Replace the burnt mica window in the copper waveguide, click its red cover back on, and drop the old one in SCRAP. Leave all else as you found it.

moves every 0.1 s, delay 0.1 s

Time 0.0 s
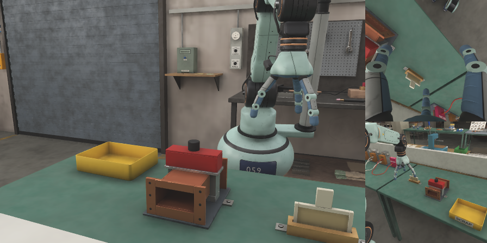C512 R564534428500600500599500485142t500418647i571541647m429541647e574452512

hold
R500497500
R500491500e500491500
R500483500e500482500
R500476499e500477500
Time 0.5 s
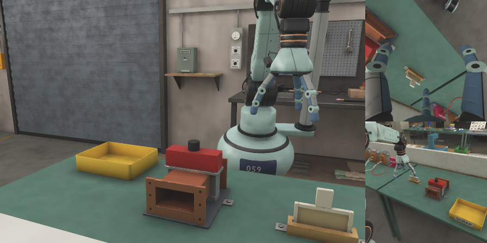C512 R564531429500600500599500485142t500418647i571541647m429541647e574451512

R500474499500500500500e500478501
R500475499e500478501
R500478500e500478500
R500480500e500477499
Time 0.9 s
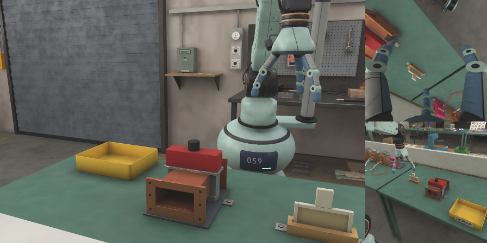C512 R563520428500600500599500485142t500418647i571541647m429541647e574441512

R500483500e500476498
R500490500e500479497
R500498501
R500501501
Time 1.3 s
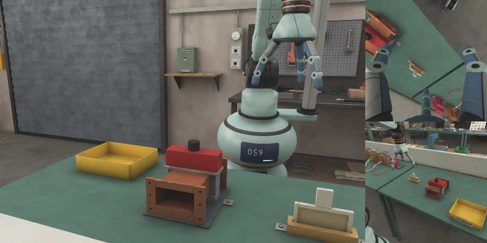C512 R563514428500600500599500485142t500418647i571541647m429541647e574430512

hold
hold
hold
R498501498500502500500t500509500i492495500m508495500
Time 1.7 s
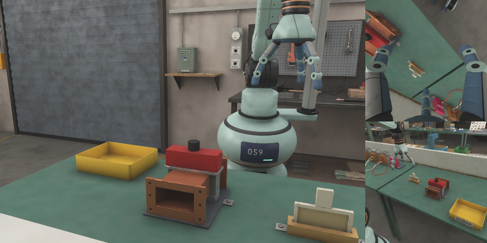C512 R563515429500600500599500485142t500418647i571541647m429541647e574431512

R495501499500504500500t500512500i490494500m510494500
R491502499500507500500t500511500i491495500m509495500
R487503498500510500500t500508499i491495499m509495499
R484504497500513500500t500506500i491495500m509495500
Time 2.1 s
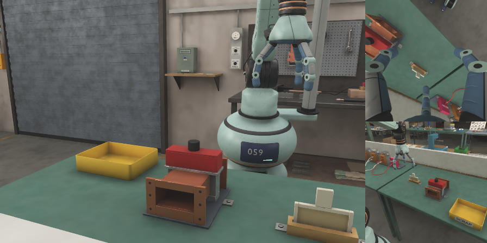C512 R560516428500600500597500475120t500432647i559534647m441534647e573431511

R482504497500515500500t500505500i491495500m509495500
R481505497500515500500t500506500i490494500m510494500
R482505496500515500500t500507500i490494500m510494500
R481505496500516500500t500508500i490494500m510494500
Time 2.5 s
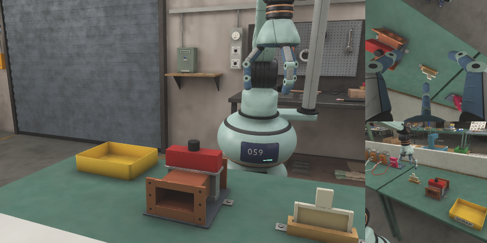C512 R552518426500600500588500453096t500440647i547527647m453527647e570433508

R481505497500515500500t500508500i490494500m510494500
R481505497500515501500t500508500i490494500m510494500
R482505497500515501500t500508500i489494500m511494500
R482506497500515500500t500508500i489494500m511494500
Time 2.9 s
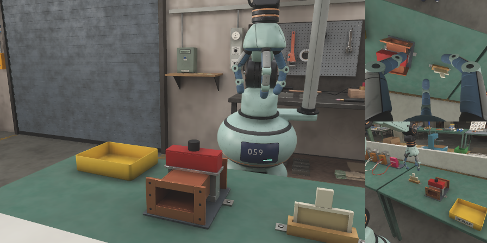C512 R543520425500600500575500434071t500450647i535520647m465520647e568434505

R482506497500515500500t500511500i494497500m506497500
R482506497500516500500t500512500i495497500m505497500
R482506497500516500500t500512500i497498500m503498500
R481506497500515500500t500503500i495497499m505497499
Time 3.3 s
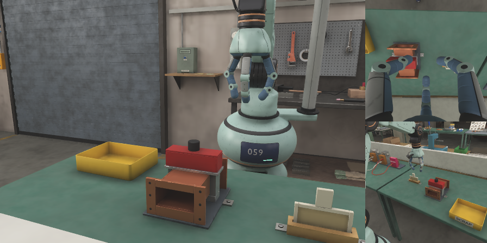C512 R535523424500600500557500418051t500463647i528516647m472516647e564437502

R482507496500515500500t500511497i484491494m516491494
R482507497500515501500t500504499i496498499m504498499
R482507497500515501500t500513496i489493495m511494495
R482507497500515500500t500500502i508505503m492505503
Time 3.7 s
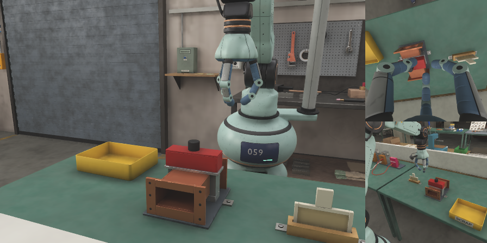C512 R528525422500600500540500408032t500471645i519511644m481511644e562439499

R482508497500516500500t500498502
R483508497500515500500m491505503
R483508497500515500500i504502501
R483509497499515501500
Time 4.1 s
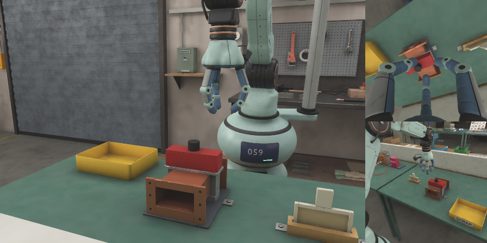C512 R520529421501600501514500401043t500470647i525515647m475515646e557443495

R483509497499515501500
R483510497500515500500
R483511497500516500500
R484512497500516500500
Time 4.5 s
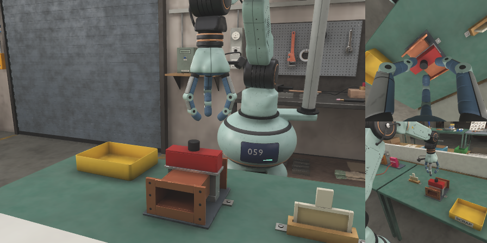C512 R513533420500600500493500400044t500470647i526515647m474515646e554445493

R486511497500515500500
R489511498500513500500
R491510499500510500500
R494508499500508500500
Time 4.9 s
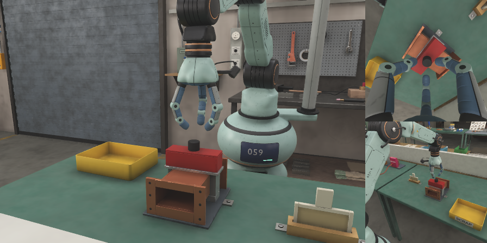C512 R507538419501600500472500404044t500470647i526515647m474515646e550449490

R496506499500506501500
R498505499500504501500
R499503500500502500500
hold
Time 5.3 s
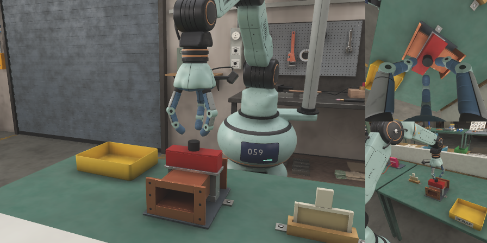C512 R506541418500600500464500407044t500470647i526515647m474515646e548451488

hold
hold
R500505499499501500500
R499510498499502500500
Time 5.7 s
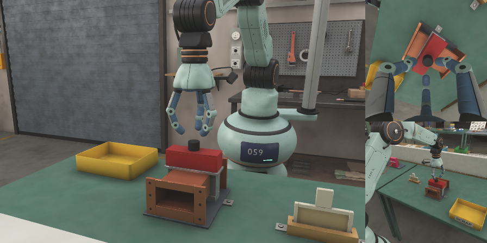C512 R506541418500600500464500407044t500470647i526515647m474515646e548451488

R499514498500502500500
R499516498500502501500t500506500i495497500m504498500
R500515499
R500512500t500506500m504498500
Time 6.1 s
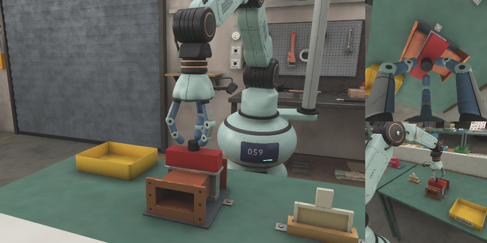C512 R505548418499600500461500408036t500475647i523513647m477514646e547453486

R500506500t500506500i495497500m504498500
Rt500505500i495497500m504497500
Rt500506500i495497500m504497500
Rt500503500i495497500m504497500
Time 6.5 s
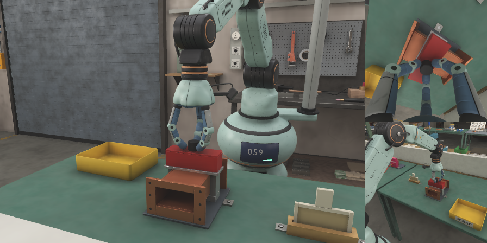C512 R505550418499600500461499408026t500480647i518511647m481511647e547453486

Rt500500499i500500499m504498500
Rt500502499i498499499m501500500
Rt500513494i485491492m513493493
Rt500522490i474485485m522487486
Rt500522488i473484482m524486484
Rt500521489i474484483
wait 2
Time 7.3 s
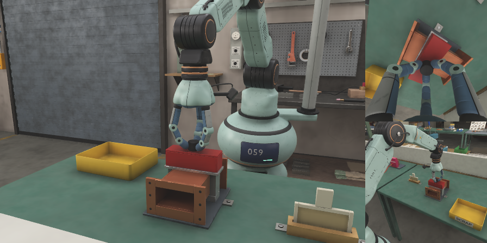C512 R505550418500600500461500408021t500483646i516510647m484509646e547453486

R500496500
R500492500
R500488500t500522488i473483481m525485483
R500487500t500521489i474484483m523486485
R500481500t500522488i473483481m525486483
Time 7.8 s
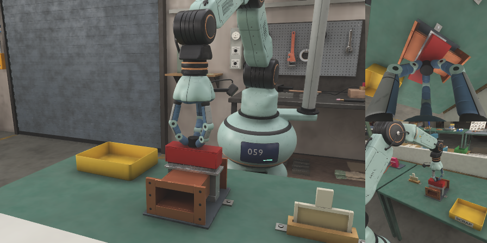C512 R505547418499600500461499408021t500483646i516510647m484509646e548453487

R500477500t500524486i470482478m528484480
R500480500t500527484i467480475m530482477
R500486500t500528483i466479473m531481476
hold
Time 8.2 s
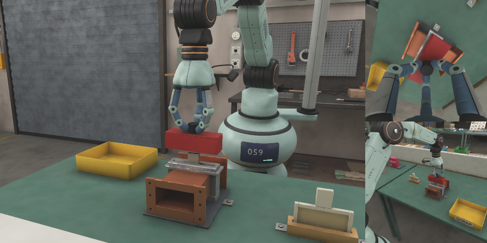C512 R505538418499600499461499408020t500483646i516510647m484509646e549450489

R500498500
hold
hold
R506500500
R515500500500500499500
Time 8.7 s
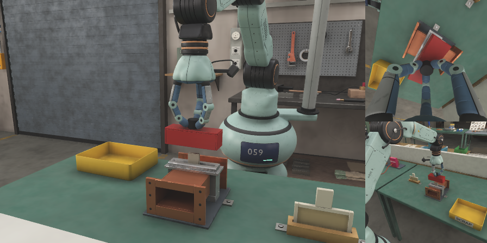C512 R505536418499600500461499408020t500483646i516510646m484509646e549450489

R529499500
R540499501
R548499501500499499500
R551500501
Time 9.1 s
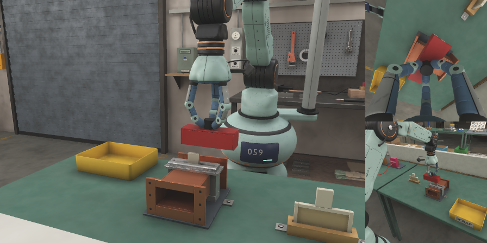C512 R517536418500600500461500408020t500483646i516510646m484509646e554446491

R553500500
R553500500
R553504501500499499500
R548511501500499498500
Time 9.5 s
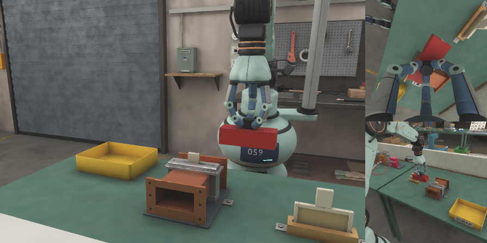C512 R543537418501600499462500407020t500483646i516510646m484509646e566440495

R535526500
R522541500
R510550500
R502550500
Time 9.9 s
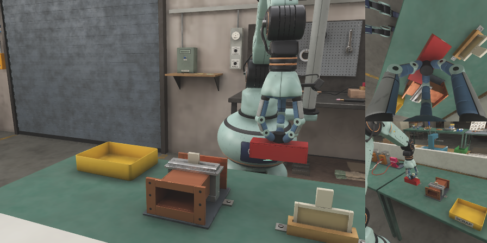C512 R556548418502600500463500407020t500483646i516510646m484509646e569442492

R500543501
R500534501i467478473m532482475
R500522501
R499512500
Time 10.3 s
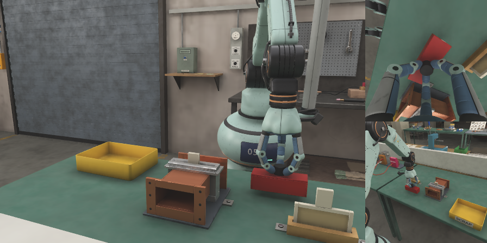C512 R557567418502600500463501407020t500483646i516510646m484509646e568449484

R499504500
R500501500
hold
hold
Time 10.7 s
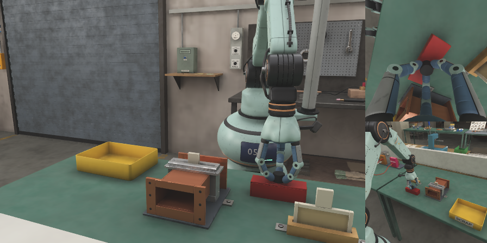C512 R557570418502600500463500407021t500482647i517510647m484509646e567451482

Rt500522489i474483482m525486484
Rt500508497i490494496m509495496
Rt500499500i501500500m499500500
Rt500497500i502501500m497501500
Rt500495499i504502499m496502499
Rt500491499i507504499m493504500
hold
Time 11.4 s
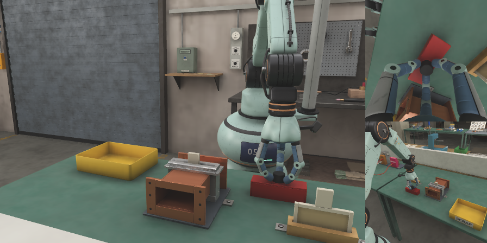C512 R557570418502600500463500407032t500476646i521512646m480512645e567451482

Rt500496500i503502500m497502501
hold
hold
R500494500
R500486500
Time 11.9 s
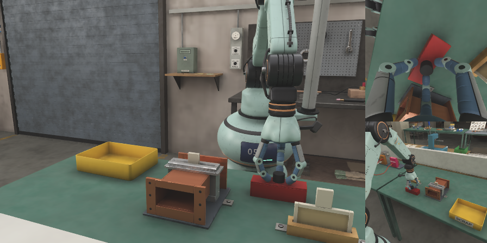C512 R557570418502600500463500407039t500472646i524514646m476514646e567450483

R499474500
R497464500
R487460499
R475462499t500504500i496498500m504498500
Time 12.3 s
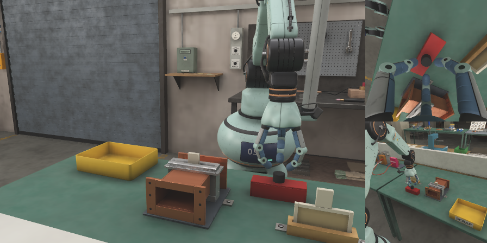C512 R556558418502600499463500407039t500472646i524514646m476514646e568445489

R462475498
R454490498500500501500i496498500
R450498498t500502500i496498499m504498499
R450501498t500509497i488493495m512493495
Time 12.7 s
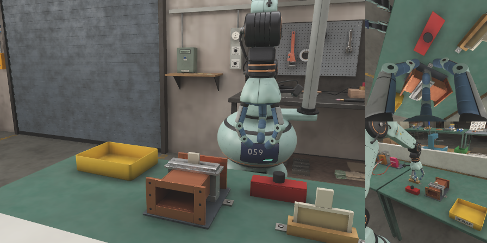C512 R538548417502600499463500407031t500476646i520512646m480512646e561445490

R449502499501501501500t500502500i497498499m503498499
R449501498t500507497i491494496m509495496
R454501498t500496502i506503503m494503503
R459502499
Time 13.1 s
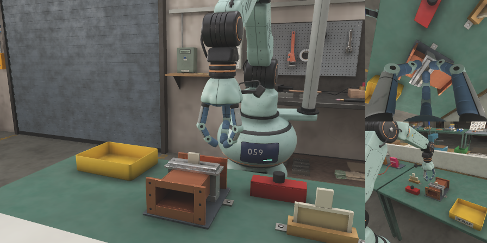C512 R516549417501600500462501408014t500482644i512507643m488507643e551452486

R470501499
R482500499
R492500499
R498501500500500501500
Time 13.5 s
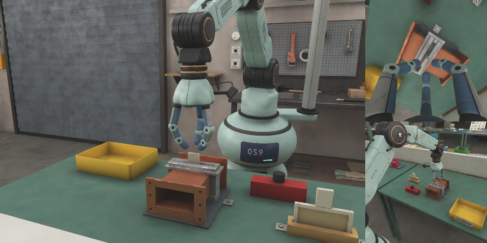C512 R504549416501600500462500408028t500478646i519511647m481511647e546455485

hold
hold
R501508500500501501500
R502516500t500505500i496498500m504498500
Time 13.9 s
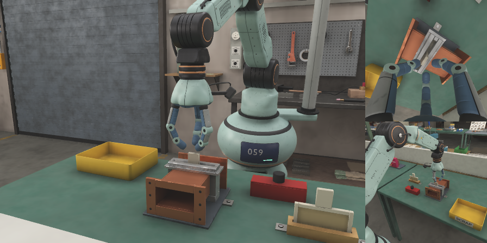C512 R504549416500600500462500408028t500478647i519511647m481511647e546455485

R501519500
R500517500t500505500i495497500m504498500
R500510500t500505500i495497500m504497500
R500504500t500505500i495497500m504497500
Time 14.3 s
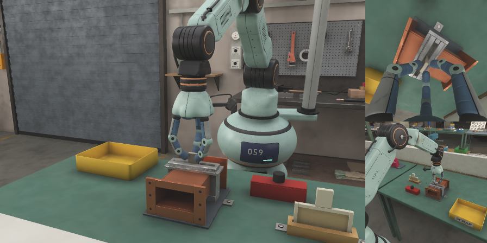C512 R505557416500600500461500408019t500483647i515509647m485509647e546457483

Rt500505500i495497500m505497500
Rt500499500i495497500m505498500
Ri500500499m505497499
Rt500499499m505496499
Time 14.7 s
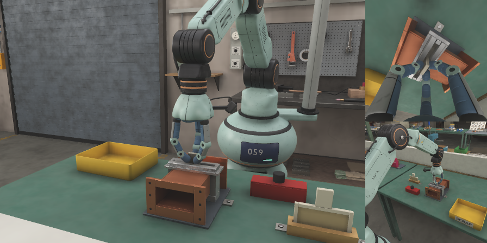C512 R505557416500600500461500408011t500484647i510506647m490507647e546457483

Rm505497499
Rm505497500
Rt500506497i495497497m506496496
Rt500517492i482489488m518489486
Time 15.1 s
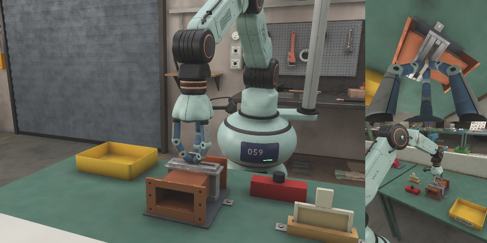C512 R505557416500600500461500408009t500483647i511507646m494505647e545457483

Rt500525485i472483478m527483474
Rt500527483i471483475m529481471
R500499500m528481472
R500493500i473484476m528482472
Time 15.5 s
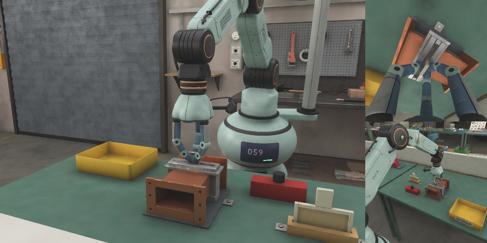C512 R505557416500600500461500408002t500486645i506504643m496504645e545457483

R500485500
R500476500
R500468500
R500464500
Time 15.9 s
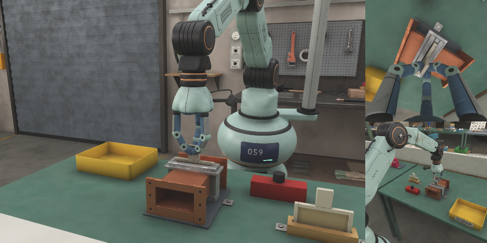C512 R505551416500600500461500408002t500486645i506504643m496504645e546455485

R499465501
R491465507498500500500
R481468517497500501500
R470483527495500502500
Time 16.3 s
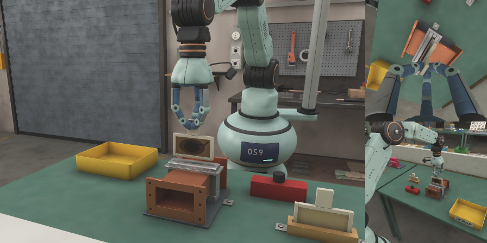C512 R503536417499600499461499408002t500486645i506504643m496504645e548450489

R464500533493500503500
R461507535493500503500
R461508536493500503500
R460509536493500504500
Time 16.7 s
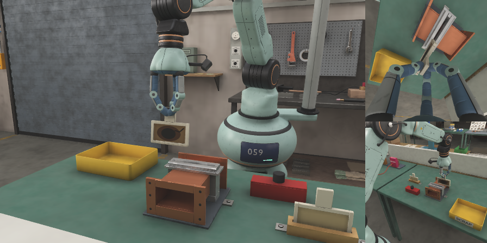C512 R486533433495599488462487409002t500486645i506504643m496504645e544443501

R460509536493500504500
R461509536493500503500
R461509536493501503500
R461509536493501503500
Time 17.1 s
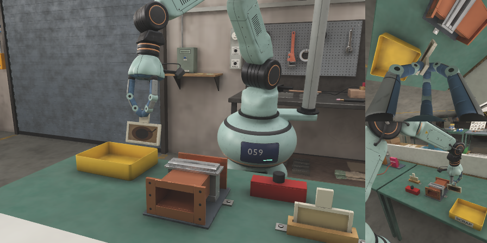C512 R471537446491597478462476410002t500487645i506504643m496504645e540441507

R461510535493500504500
R467516530494500503500
R474521524495500503500
R484521515497500502500
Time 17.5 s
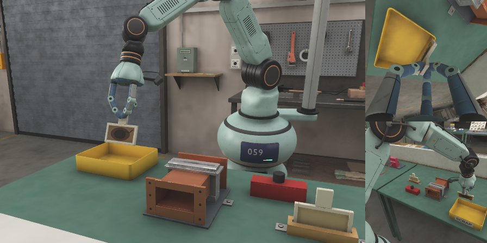C512 R453543462487593467463464414002t500487645i506504643m496504645e530444514

R494516506
R499509501
hold
hold
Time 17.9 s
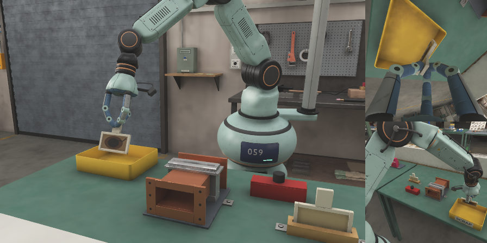C512 R450549465485593465464462415002t500487645i506504643m496504645e528446514

hold
R500507499
R500515499
R500524499500501499500
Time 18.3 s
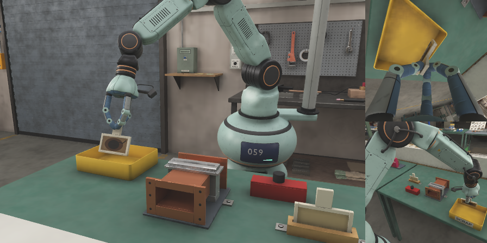C512 R450552465485593466464463415002t500487645i506504643m496504645e527447513

R500529499
R500526500
R500517500
R500507500
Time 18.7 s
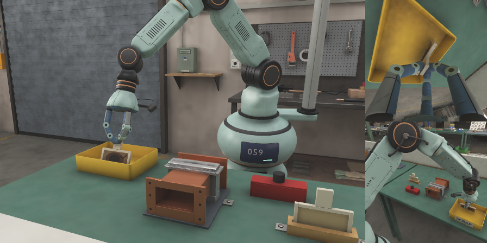C512 R450562464486593466463463415002t500487645i506504643m496504645e523451511

hold
R500500501501500499500
hold
R500500500500500500500
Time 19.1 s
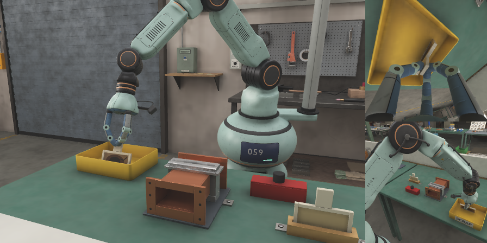C512 R450563464487593466463464415002t500487645i506504643m496504645e522452510

hold
hold
Rt500520489i479487484m523485481
Rt500507497i492495496m508494495
Rt500499500i501500500m499500500
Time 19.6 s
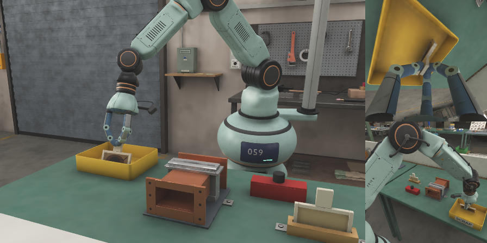C512 R450563464486593466463463415002t500486645i506504643m496504645e522452510

Rt500497500i502501500m498501500
Rt500496499i504502499m496502499
Rt500494500i507503501m490505500
Rt500494500i507504502m490505501
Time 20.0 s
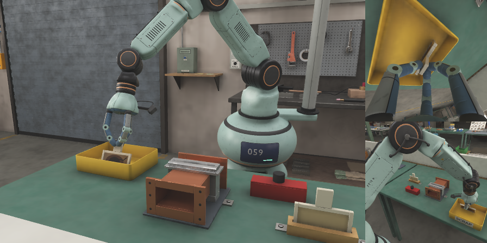C512 R450563464486593466463463415010t500482646i510506644m493506645e522452510

Rt500498500i506503502m491503501
Rt500500501i504502502
hold
hold
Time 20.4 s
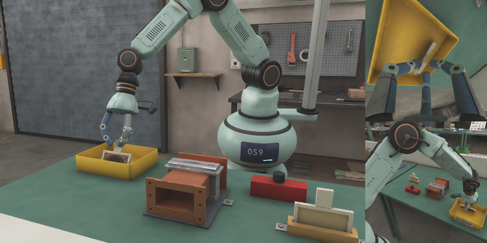C512 R450563464486593466463463415024t500478646i516509646m483510646e522452510

hold
R500493500
R501485499
R504472497
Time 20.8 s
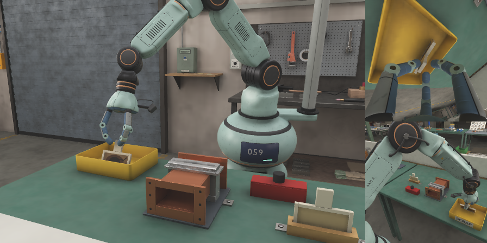C512 R450561464486593466463463415025t500478647i517510647m483510646e523451511

R510464492t500501500
R522469482502500499500
R534480473504500498500t500499500i502501500m498501501
R540491468505500498500
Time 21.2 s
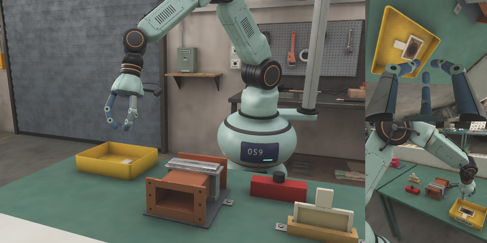C512 R459547457487594469462466414025t500479647i517510647m482510646e533444511

R542497467505500498500i502501500m498501500
R542500468505500498500
R542500468505500498500
R543500467504499497500
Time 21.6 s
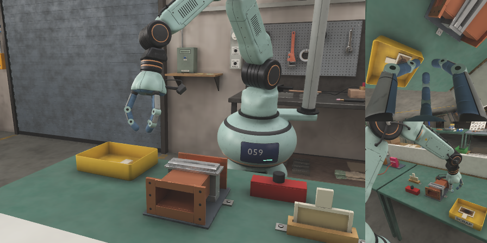C512 R478547443490597476461474412029t500477647i519511647m481511646e542442505

R542500466504499497500
R541500467505500498500
R542500467505500498500
R543500467504500498500
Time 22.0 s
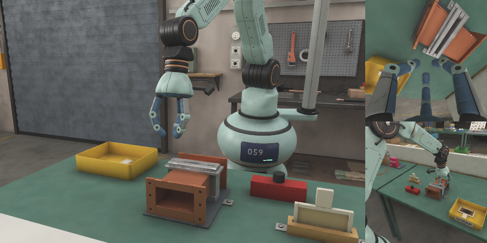C512 R497547428493598484461482410029t500477647i519511647m480511646e548443498

R542500468504500498500
R542500467504500498500
R543500467504500497500
R543500467504500497500
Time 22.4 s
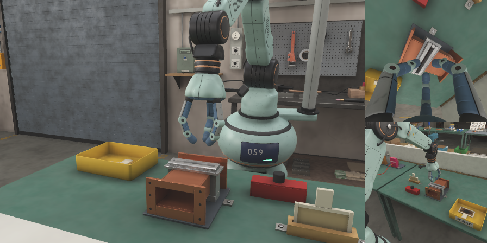C512 R515547414496599490460489409029t500477647i519511647m480511646e554447490

R542501467504500498500
R542501467504500498500
R543502467504500498500
R542504468504499498500
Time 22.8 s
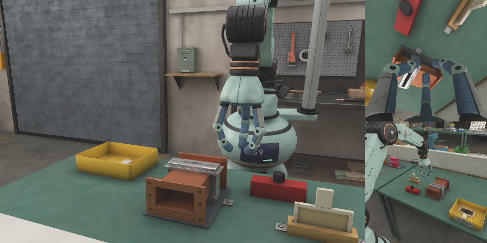C512 R534547400498600497460497408029t500477647i519511647m480511646e560455479

R542505468503500498500
R542507468
R542509468
R539509470
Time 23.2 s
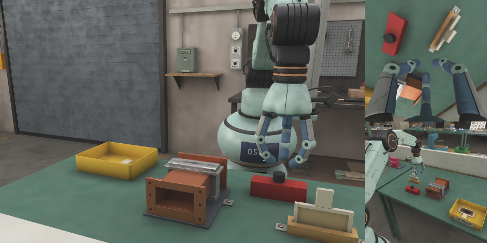C512 R553550386500600500460500408029t500477647i519511647m480511646e567468469

R534509474
R525508481
R516505488
hold
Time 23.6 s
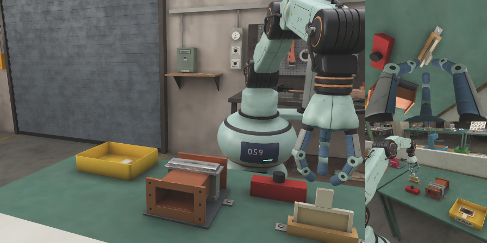C512 R564553377500600500460500408029t500477647i519511647m480511646e572478462

R501500499
hold
hold
R497504498500499500500
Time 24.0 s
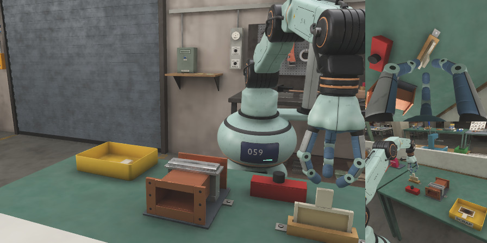C512 R565553376500600500460500408029t500477647i519511647m480511646e572479462

R495509497500498500500
R496515498500498500500
R498518499t500506500i495497500m504498500
R500516499
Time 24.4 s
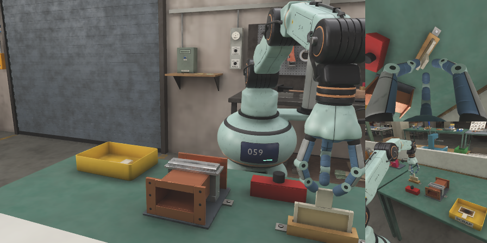C512 R563559376500600500462500407027t500479647i518511647m481511646e571482461

R500512499t500506500i495497500m504498500
R500507500t500506500i495497500m504498500
Rt500506500i495497500m504498500
Rt500506499i495497499m504498500
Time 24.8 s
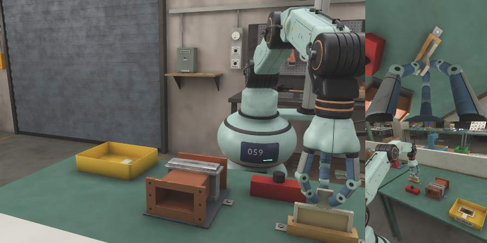C512 R563562375500600500462500407014t500486647i513508647m486508647e571483460

Rt500500499i494496499m504497500
Ri494496499m500499500
Rt500500499
Rt500509497i494495496m507496496
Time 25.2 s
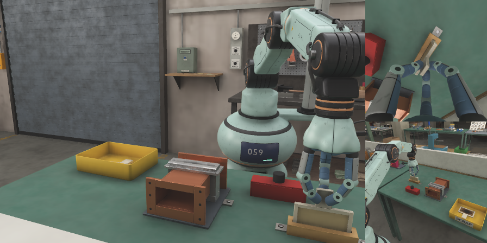C512 R563562375500600500462500407011t500485647i508506648m487507647e571483460

Rt500520490i482488486m521488487
Rt500528483i472482475m530482476
Rt500529481i472480473m527481476
Ri473480473m525482477
Rt500528481m524482478
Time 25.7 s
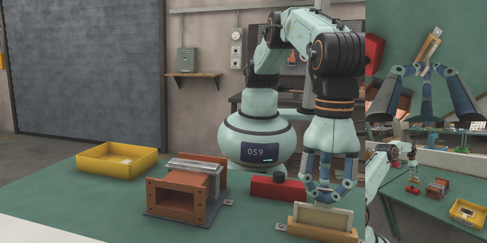C512 R563562375500600500462500407002t500488646i505506645m494506644e571483460

R500499500i474479474m524481478
R500493500
R500486500
R500477500
R498468501
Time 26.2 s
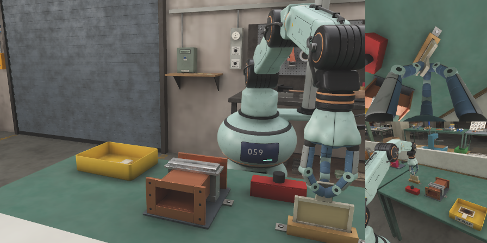C512 R563558376500600500462500407002t500488646i505506645m494506644e571482461

R493460504i475478474m523480478
R487456509
R477461516
R467471523
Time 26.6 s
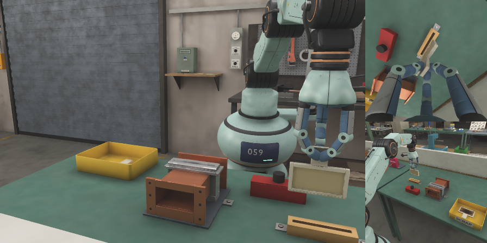C512 R557539379500600500462500407002t500488646i505505645m494505644e569472466

R460483527m522480479
R458494529
R457499530i476478475
R456499530
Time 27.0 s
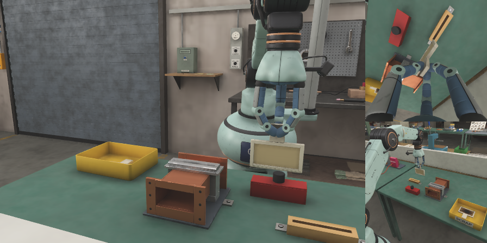C512 R539534392500600499462500407002t500488646i505505645m494505644e561460475

R457499530
R457500530t500529480i476477475m521479479
R457500530
R457500530
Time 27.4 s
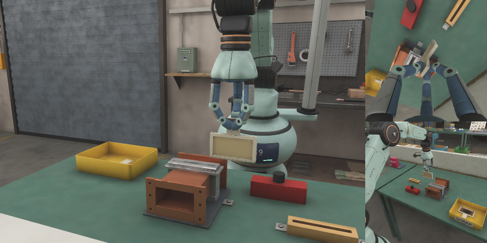C512 R520534405500600500462500407002t500488646i505505645m494505644e554453483

R459500528i477477475m520479480
R464502525
R477506516
R489509507
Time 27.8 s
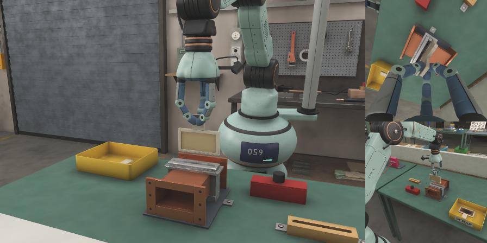C512 R505536416500600499462500407002t500488646i505505645m494505644e548451488

R497507502i478477476m519479481
hold
hold
hold
R501504500
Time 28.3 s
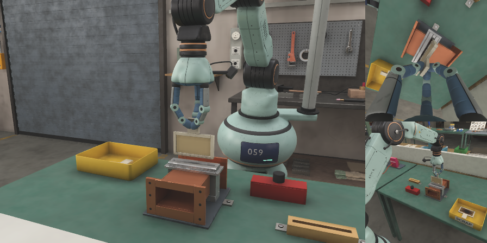C512 R505537417500600500462500407002t500488646i505505645m494505644e548451488

R501509500i479476477m518478482
R501511500500499500500
R500510500
R500512500
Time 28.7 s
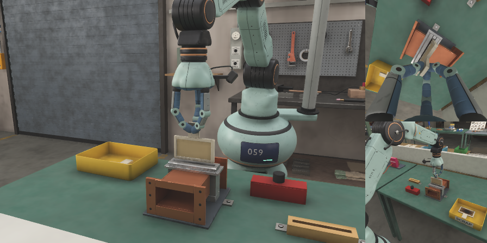C512 R505540416500600500463500407002t500488646i505505645m494505644e548452487

R500515500t501530479m517478483
R500521500
R500526500
R500527500t501530479i480476478m516478483
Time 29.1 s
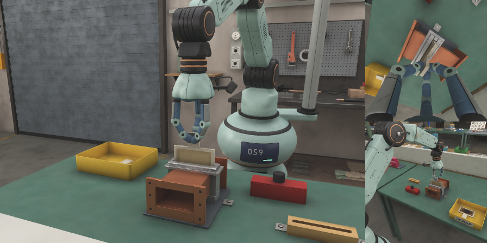C512 R505549417500600500463500407002t500487646i505505645m494505644e546455485

R500524500
R500517500
R500510501
R500505501
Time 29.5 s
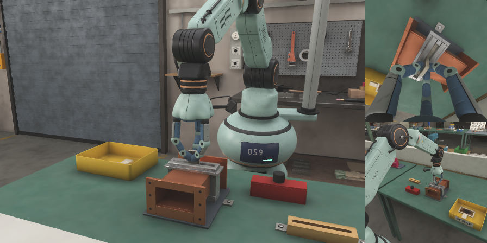C512 R505558416500600500463500407002t500487646i505505645m494505644e545457483

Rt501530479i481476479m515478484
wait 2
Rt500517491i488488490m509490493
Rt500501500i499500500m501500500
Rt500498500i502501500m498501500
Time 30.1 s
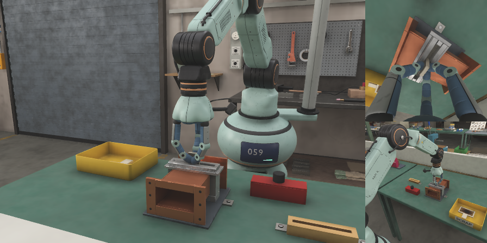C512 R505558417500600500463500407002t500487646i505505645m494505644e545458483

Rt500495500i503501500m497501500
Rt500491500i510503500m492502500
Rt500490500i512504500m490503501
Rt500491501i513504500m491503501
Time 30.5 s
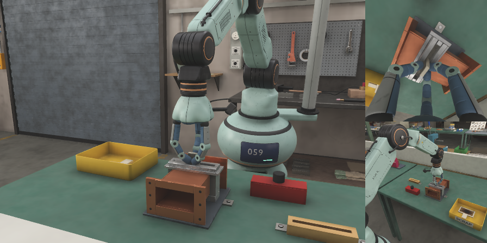C512 R505559417500600500463500407014t500483645i511508645m488508645e545458483

Rt500494501i511503500m496502501
Rt500501501i508502502m497501502
Rt500503500m497501502
Rt500504500
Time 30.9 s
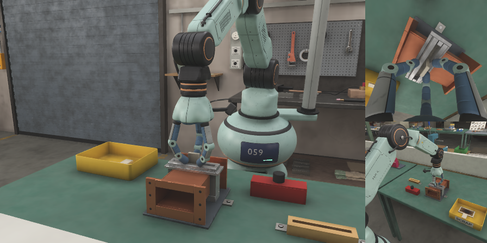C512 R505559417500600500463500407028t500476647i521511645m484509645e545458483

Rt500502500i502501502
Ri501500502m497502502
R500499500t500491500i510506501m487507501
R500493500i511507501m486508501
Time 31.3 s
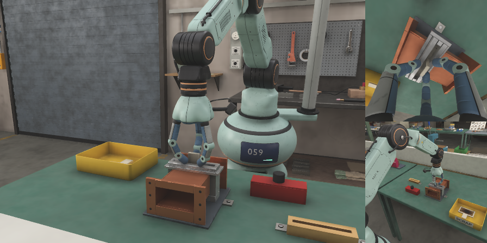C512 R505558417500600500463500407028t500479647i521511647m482510647e545457483

R503484499i509506500m488507500
R508474500i500501500m498501500
R520476501i496498499m503499499
R536490501m504498499
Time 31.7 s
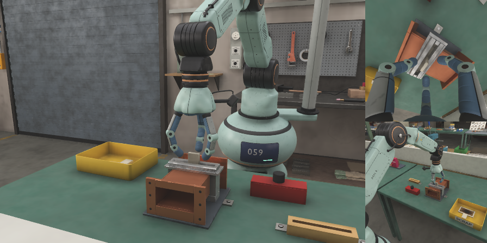C512 R507550417500600500463500407049t500470647i530517647m471517647e549453486

R547500500
R550503501501501500500
R549503501i499500500
R549504501
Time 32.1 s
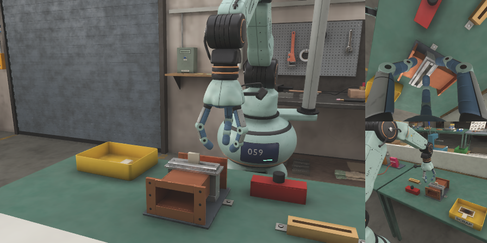C512 R528550417499600500462500408045t500470647i527515646m474515646e559447488

R549504501
R549505501
R543510501
R533521501500501499500
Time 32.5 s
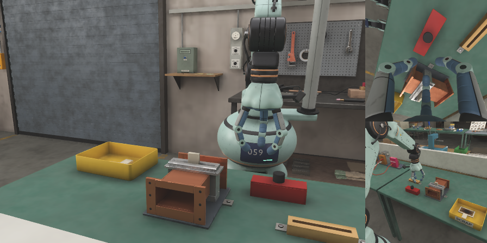C512 R547552417499600500462500408044t500470647i526515646m474515646e565445489

R521525500
R509520500
R502511500
R500505500
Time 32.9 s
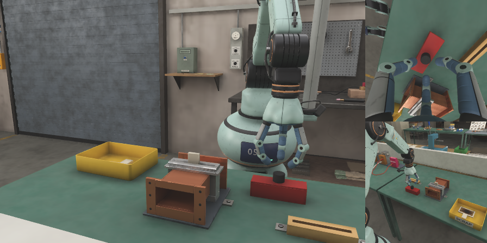C512 R557561417500600501461501408044t500470647i526515646m474515646e569447486

hold
hold
hold
R499507501499498500500
R499515502499497500500t500505500i496498500m504498500
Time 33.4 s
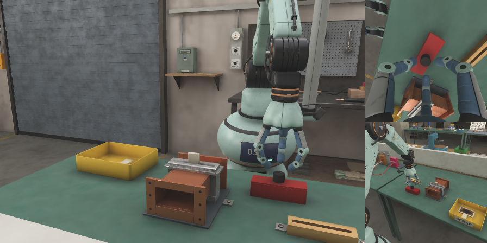C512 R557562417500600501461501408044t500470647i526515646m474515646e569447485

R500519502
R500518501t500505500i496498500m504498500
R500511500t500505500i496498500m504498500
Rt500505500i496498500m504498500
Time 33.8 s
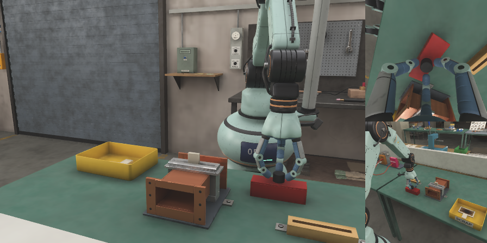C512 R556570418500600500463500407035t500476647i522513646m478513646e568450482

Rt500505500i496498500m504498500
Rt500505500i496497500m504498500
Rt500505500i496497500m504498500
Rt500500499i500499500m504497500
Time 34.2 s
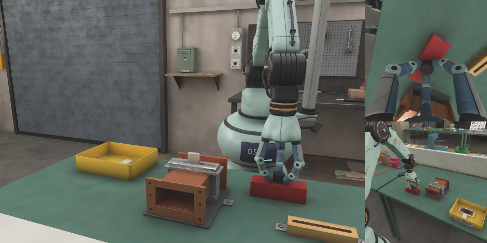C512 R556570418500600500463500407025t500481647i519511647m482511646e568450482

Rt500502499i498498499m501499500
Rt500513494i485491492m513492493
Rt500523488i473485483m524486484
hold
R500499500t500520489
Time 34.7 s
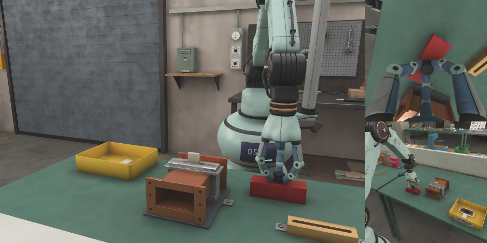C512 R556570418500600500463500407021t500483646i517511646m484510646e568450482

R500493500
R500485500t500519490i476484484
R500471500
R500459500t500521489i474484483m525485483
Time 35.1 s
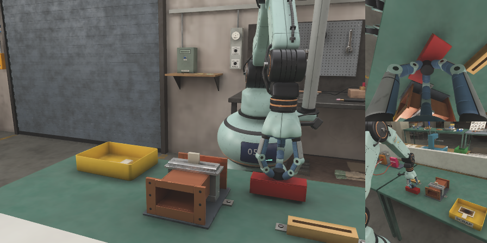C512 R556565418500600500463500407021t500483646i517511646m484510646e568447485

R499451500t500523487i471482479m528484480
R495450500t500526485i468481476m530482477
R482454500t500527483i467480474m531481475
R468463500t500527484
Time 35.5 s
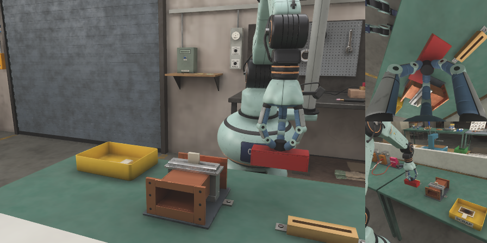C512 R556547418500600499464499407020t500484646i517510646m484510646e569442492

R457480499
R449492499500501501500
R446499499
R447500500500501500500
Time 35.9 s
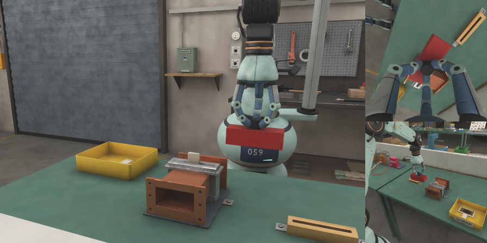C512 R535536418500600499463499407020t500484646i517510646m484510646e561442494

R447500500
R449502500
R455509499500501501500
R465517499
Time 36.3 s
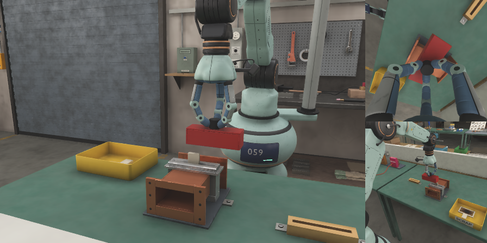C512 R515537418501600499462500407020t500484646i517510646m484510646e553447491

R481518500
R494515500
R500509500
R501503500
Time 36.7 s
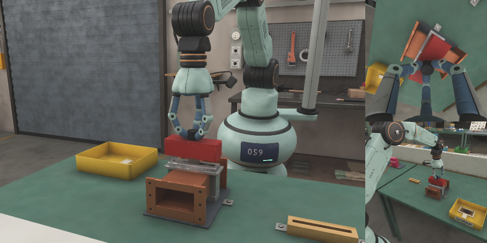C512 R505544418500600500461500408020t500484646i517510646m484510646e548452487

hold
hold
R501504501499499499500
R501508502498499499500
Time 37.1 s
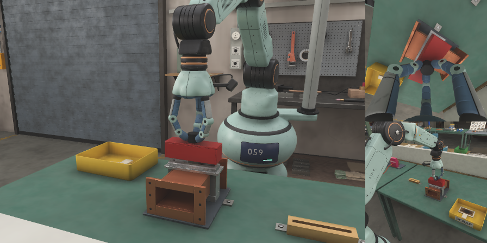C512 R505545418500600499462499408020t500484646i517510646m484510646e548452487

R500510502498500499500t500526484i468479475m532482476
R500509501
R500511500
R500512500
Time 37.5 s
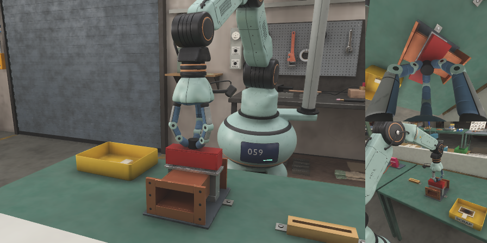C512 R505549418501600497462497408020t500484646i517510646m485510645e547452487

R501514501
R501518501
Ri467480475m531481476
R500516501
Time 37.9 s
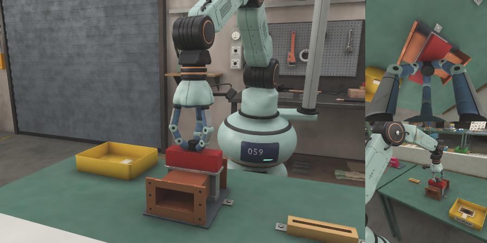C512 R505550418501600496462496408020t500485645i517512646m485511645e547452487

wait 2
R500511500
R500506500
R500501500
R500497501
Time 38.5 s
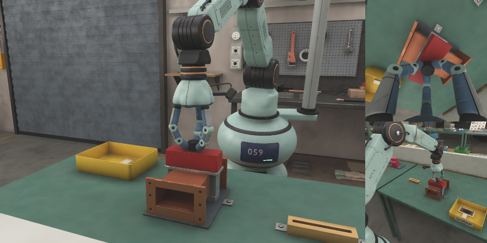C512 R505550418501600497462497408020t500485645i517511646m484511645e547452487

R500496501
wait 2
Rt500514493i482489490m517489490
Rt500500499i499500500m501500500
Rt500498500i502501500m498501500
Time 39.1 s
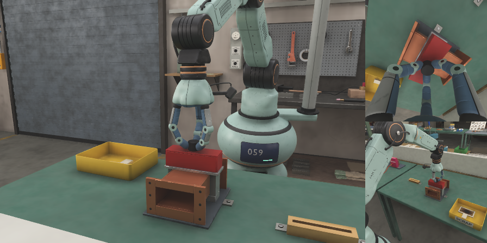C512 R505550418501600497462498408021t500484645i517511646m484511645e547452487

Rt500496500i503502500m497502500
Rt500491500i505502499m494503499
Rt500491501i506502499m493503500
Ri503501500m496501501
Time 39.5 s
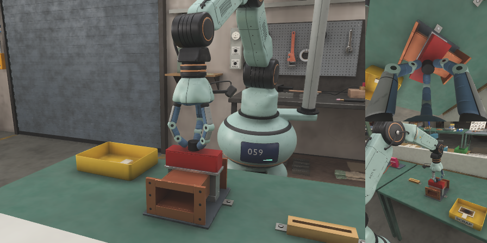C512 R505549418501600497462498408033t500477646i522514646m479513646e547452488

hold
R500496500t500487500i510505500m490505500
R500489500t500484500i513507500m487507500
R501476502
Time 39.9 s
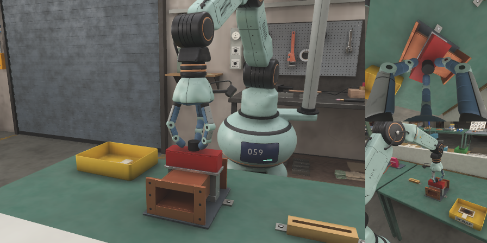C512 R505548418501600497462498408043t500470647i526516647m475515647e547452488

R503462506
R507459517t500498500
R512467531
R514478534
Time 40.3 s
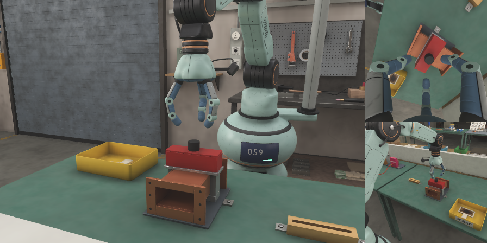C512 R508532424501600497462497408069t500457646i537522646m464521646e553442497

R511486526m499500500
R506493514
R502498505
hold
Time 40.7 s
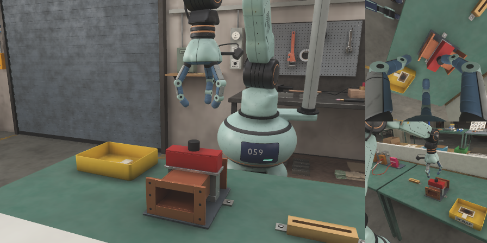C512 R512527433501600497462497408069t500457646i537522646m463521646e556437504

hold
hold
hold
hold
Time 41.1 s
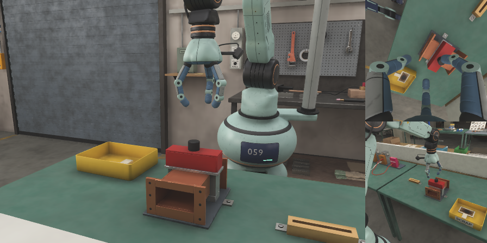C512 R512527434501600497462498408069t500457646i537522646m463521646e556437504

hold
hold
hold
hold
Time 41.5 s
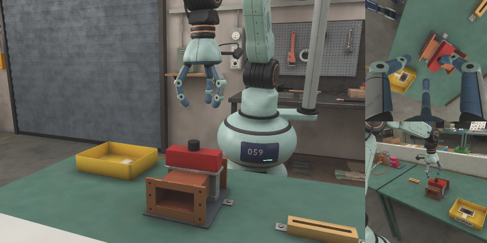C512 R512527434501600497462498408069t500457646i537522646m463521646e556437504

done
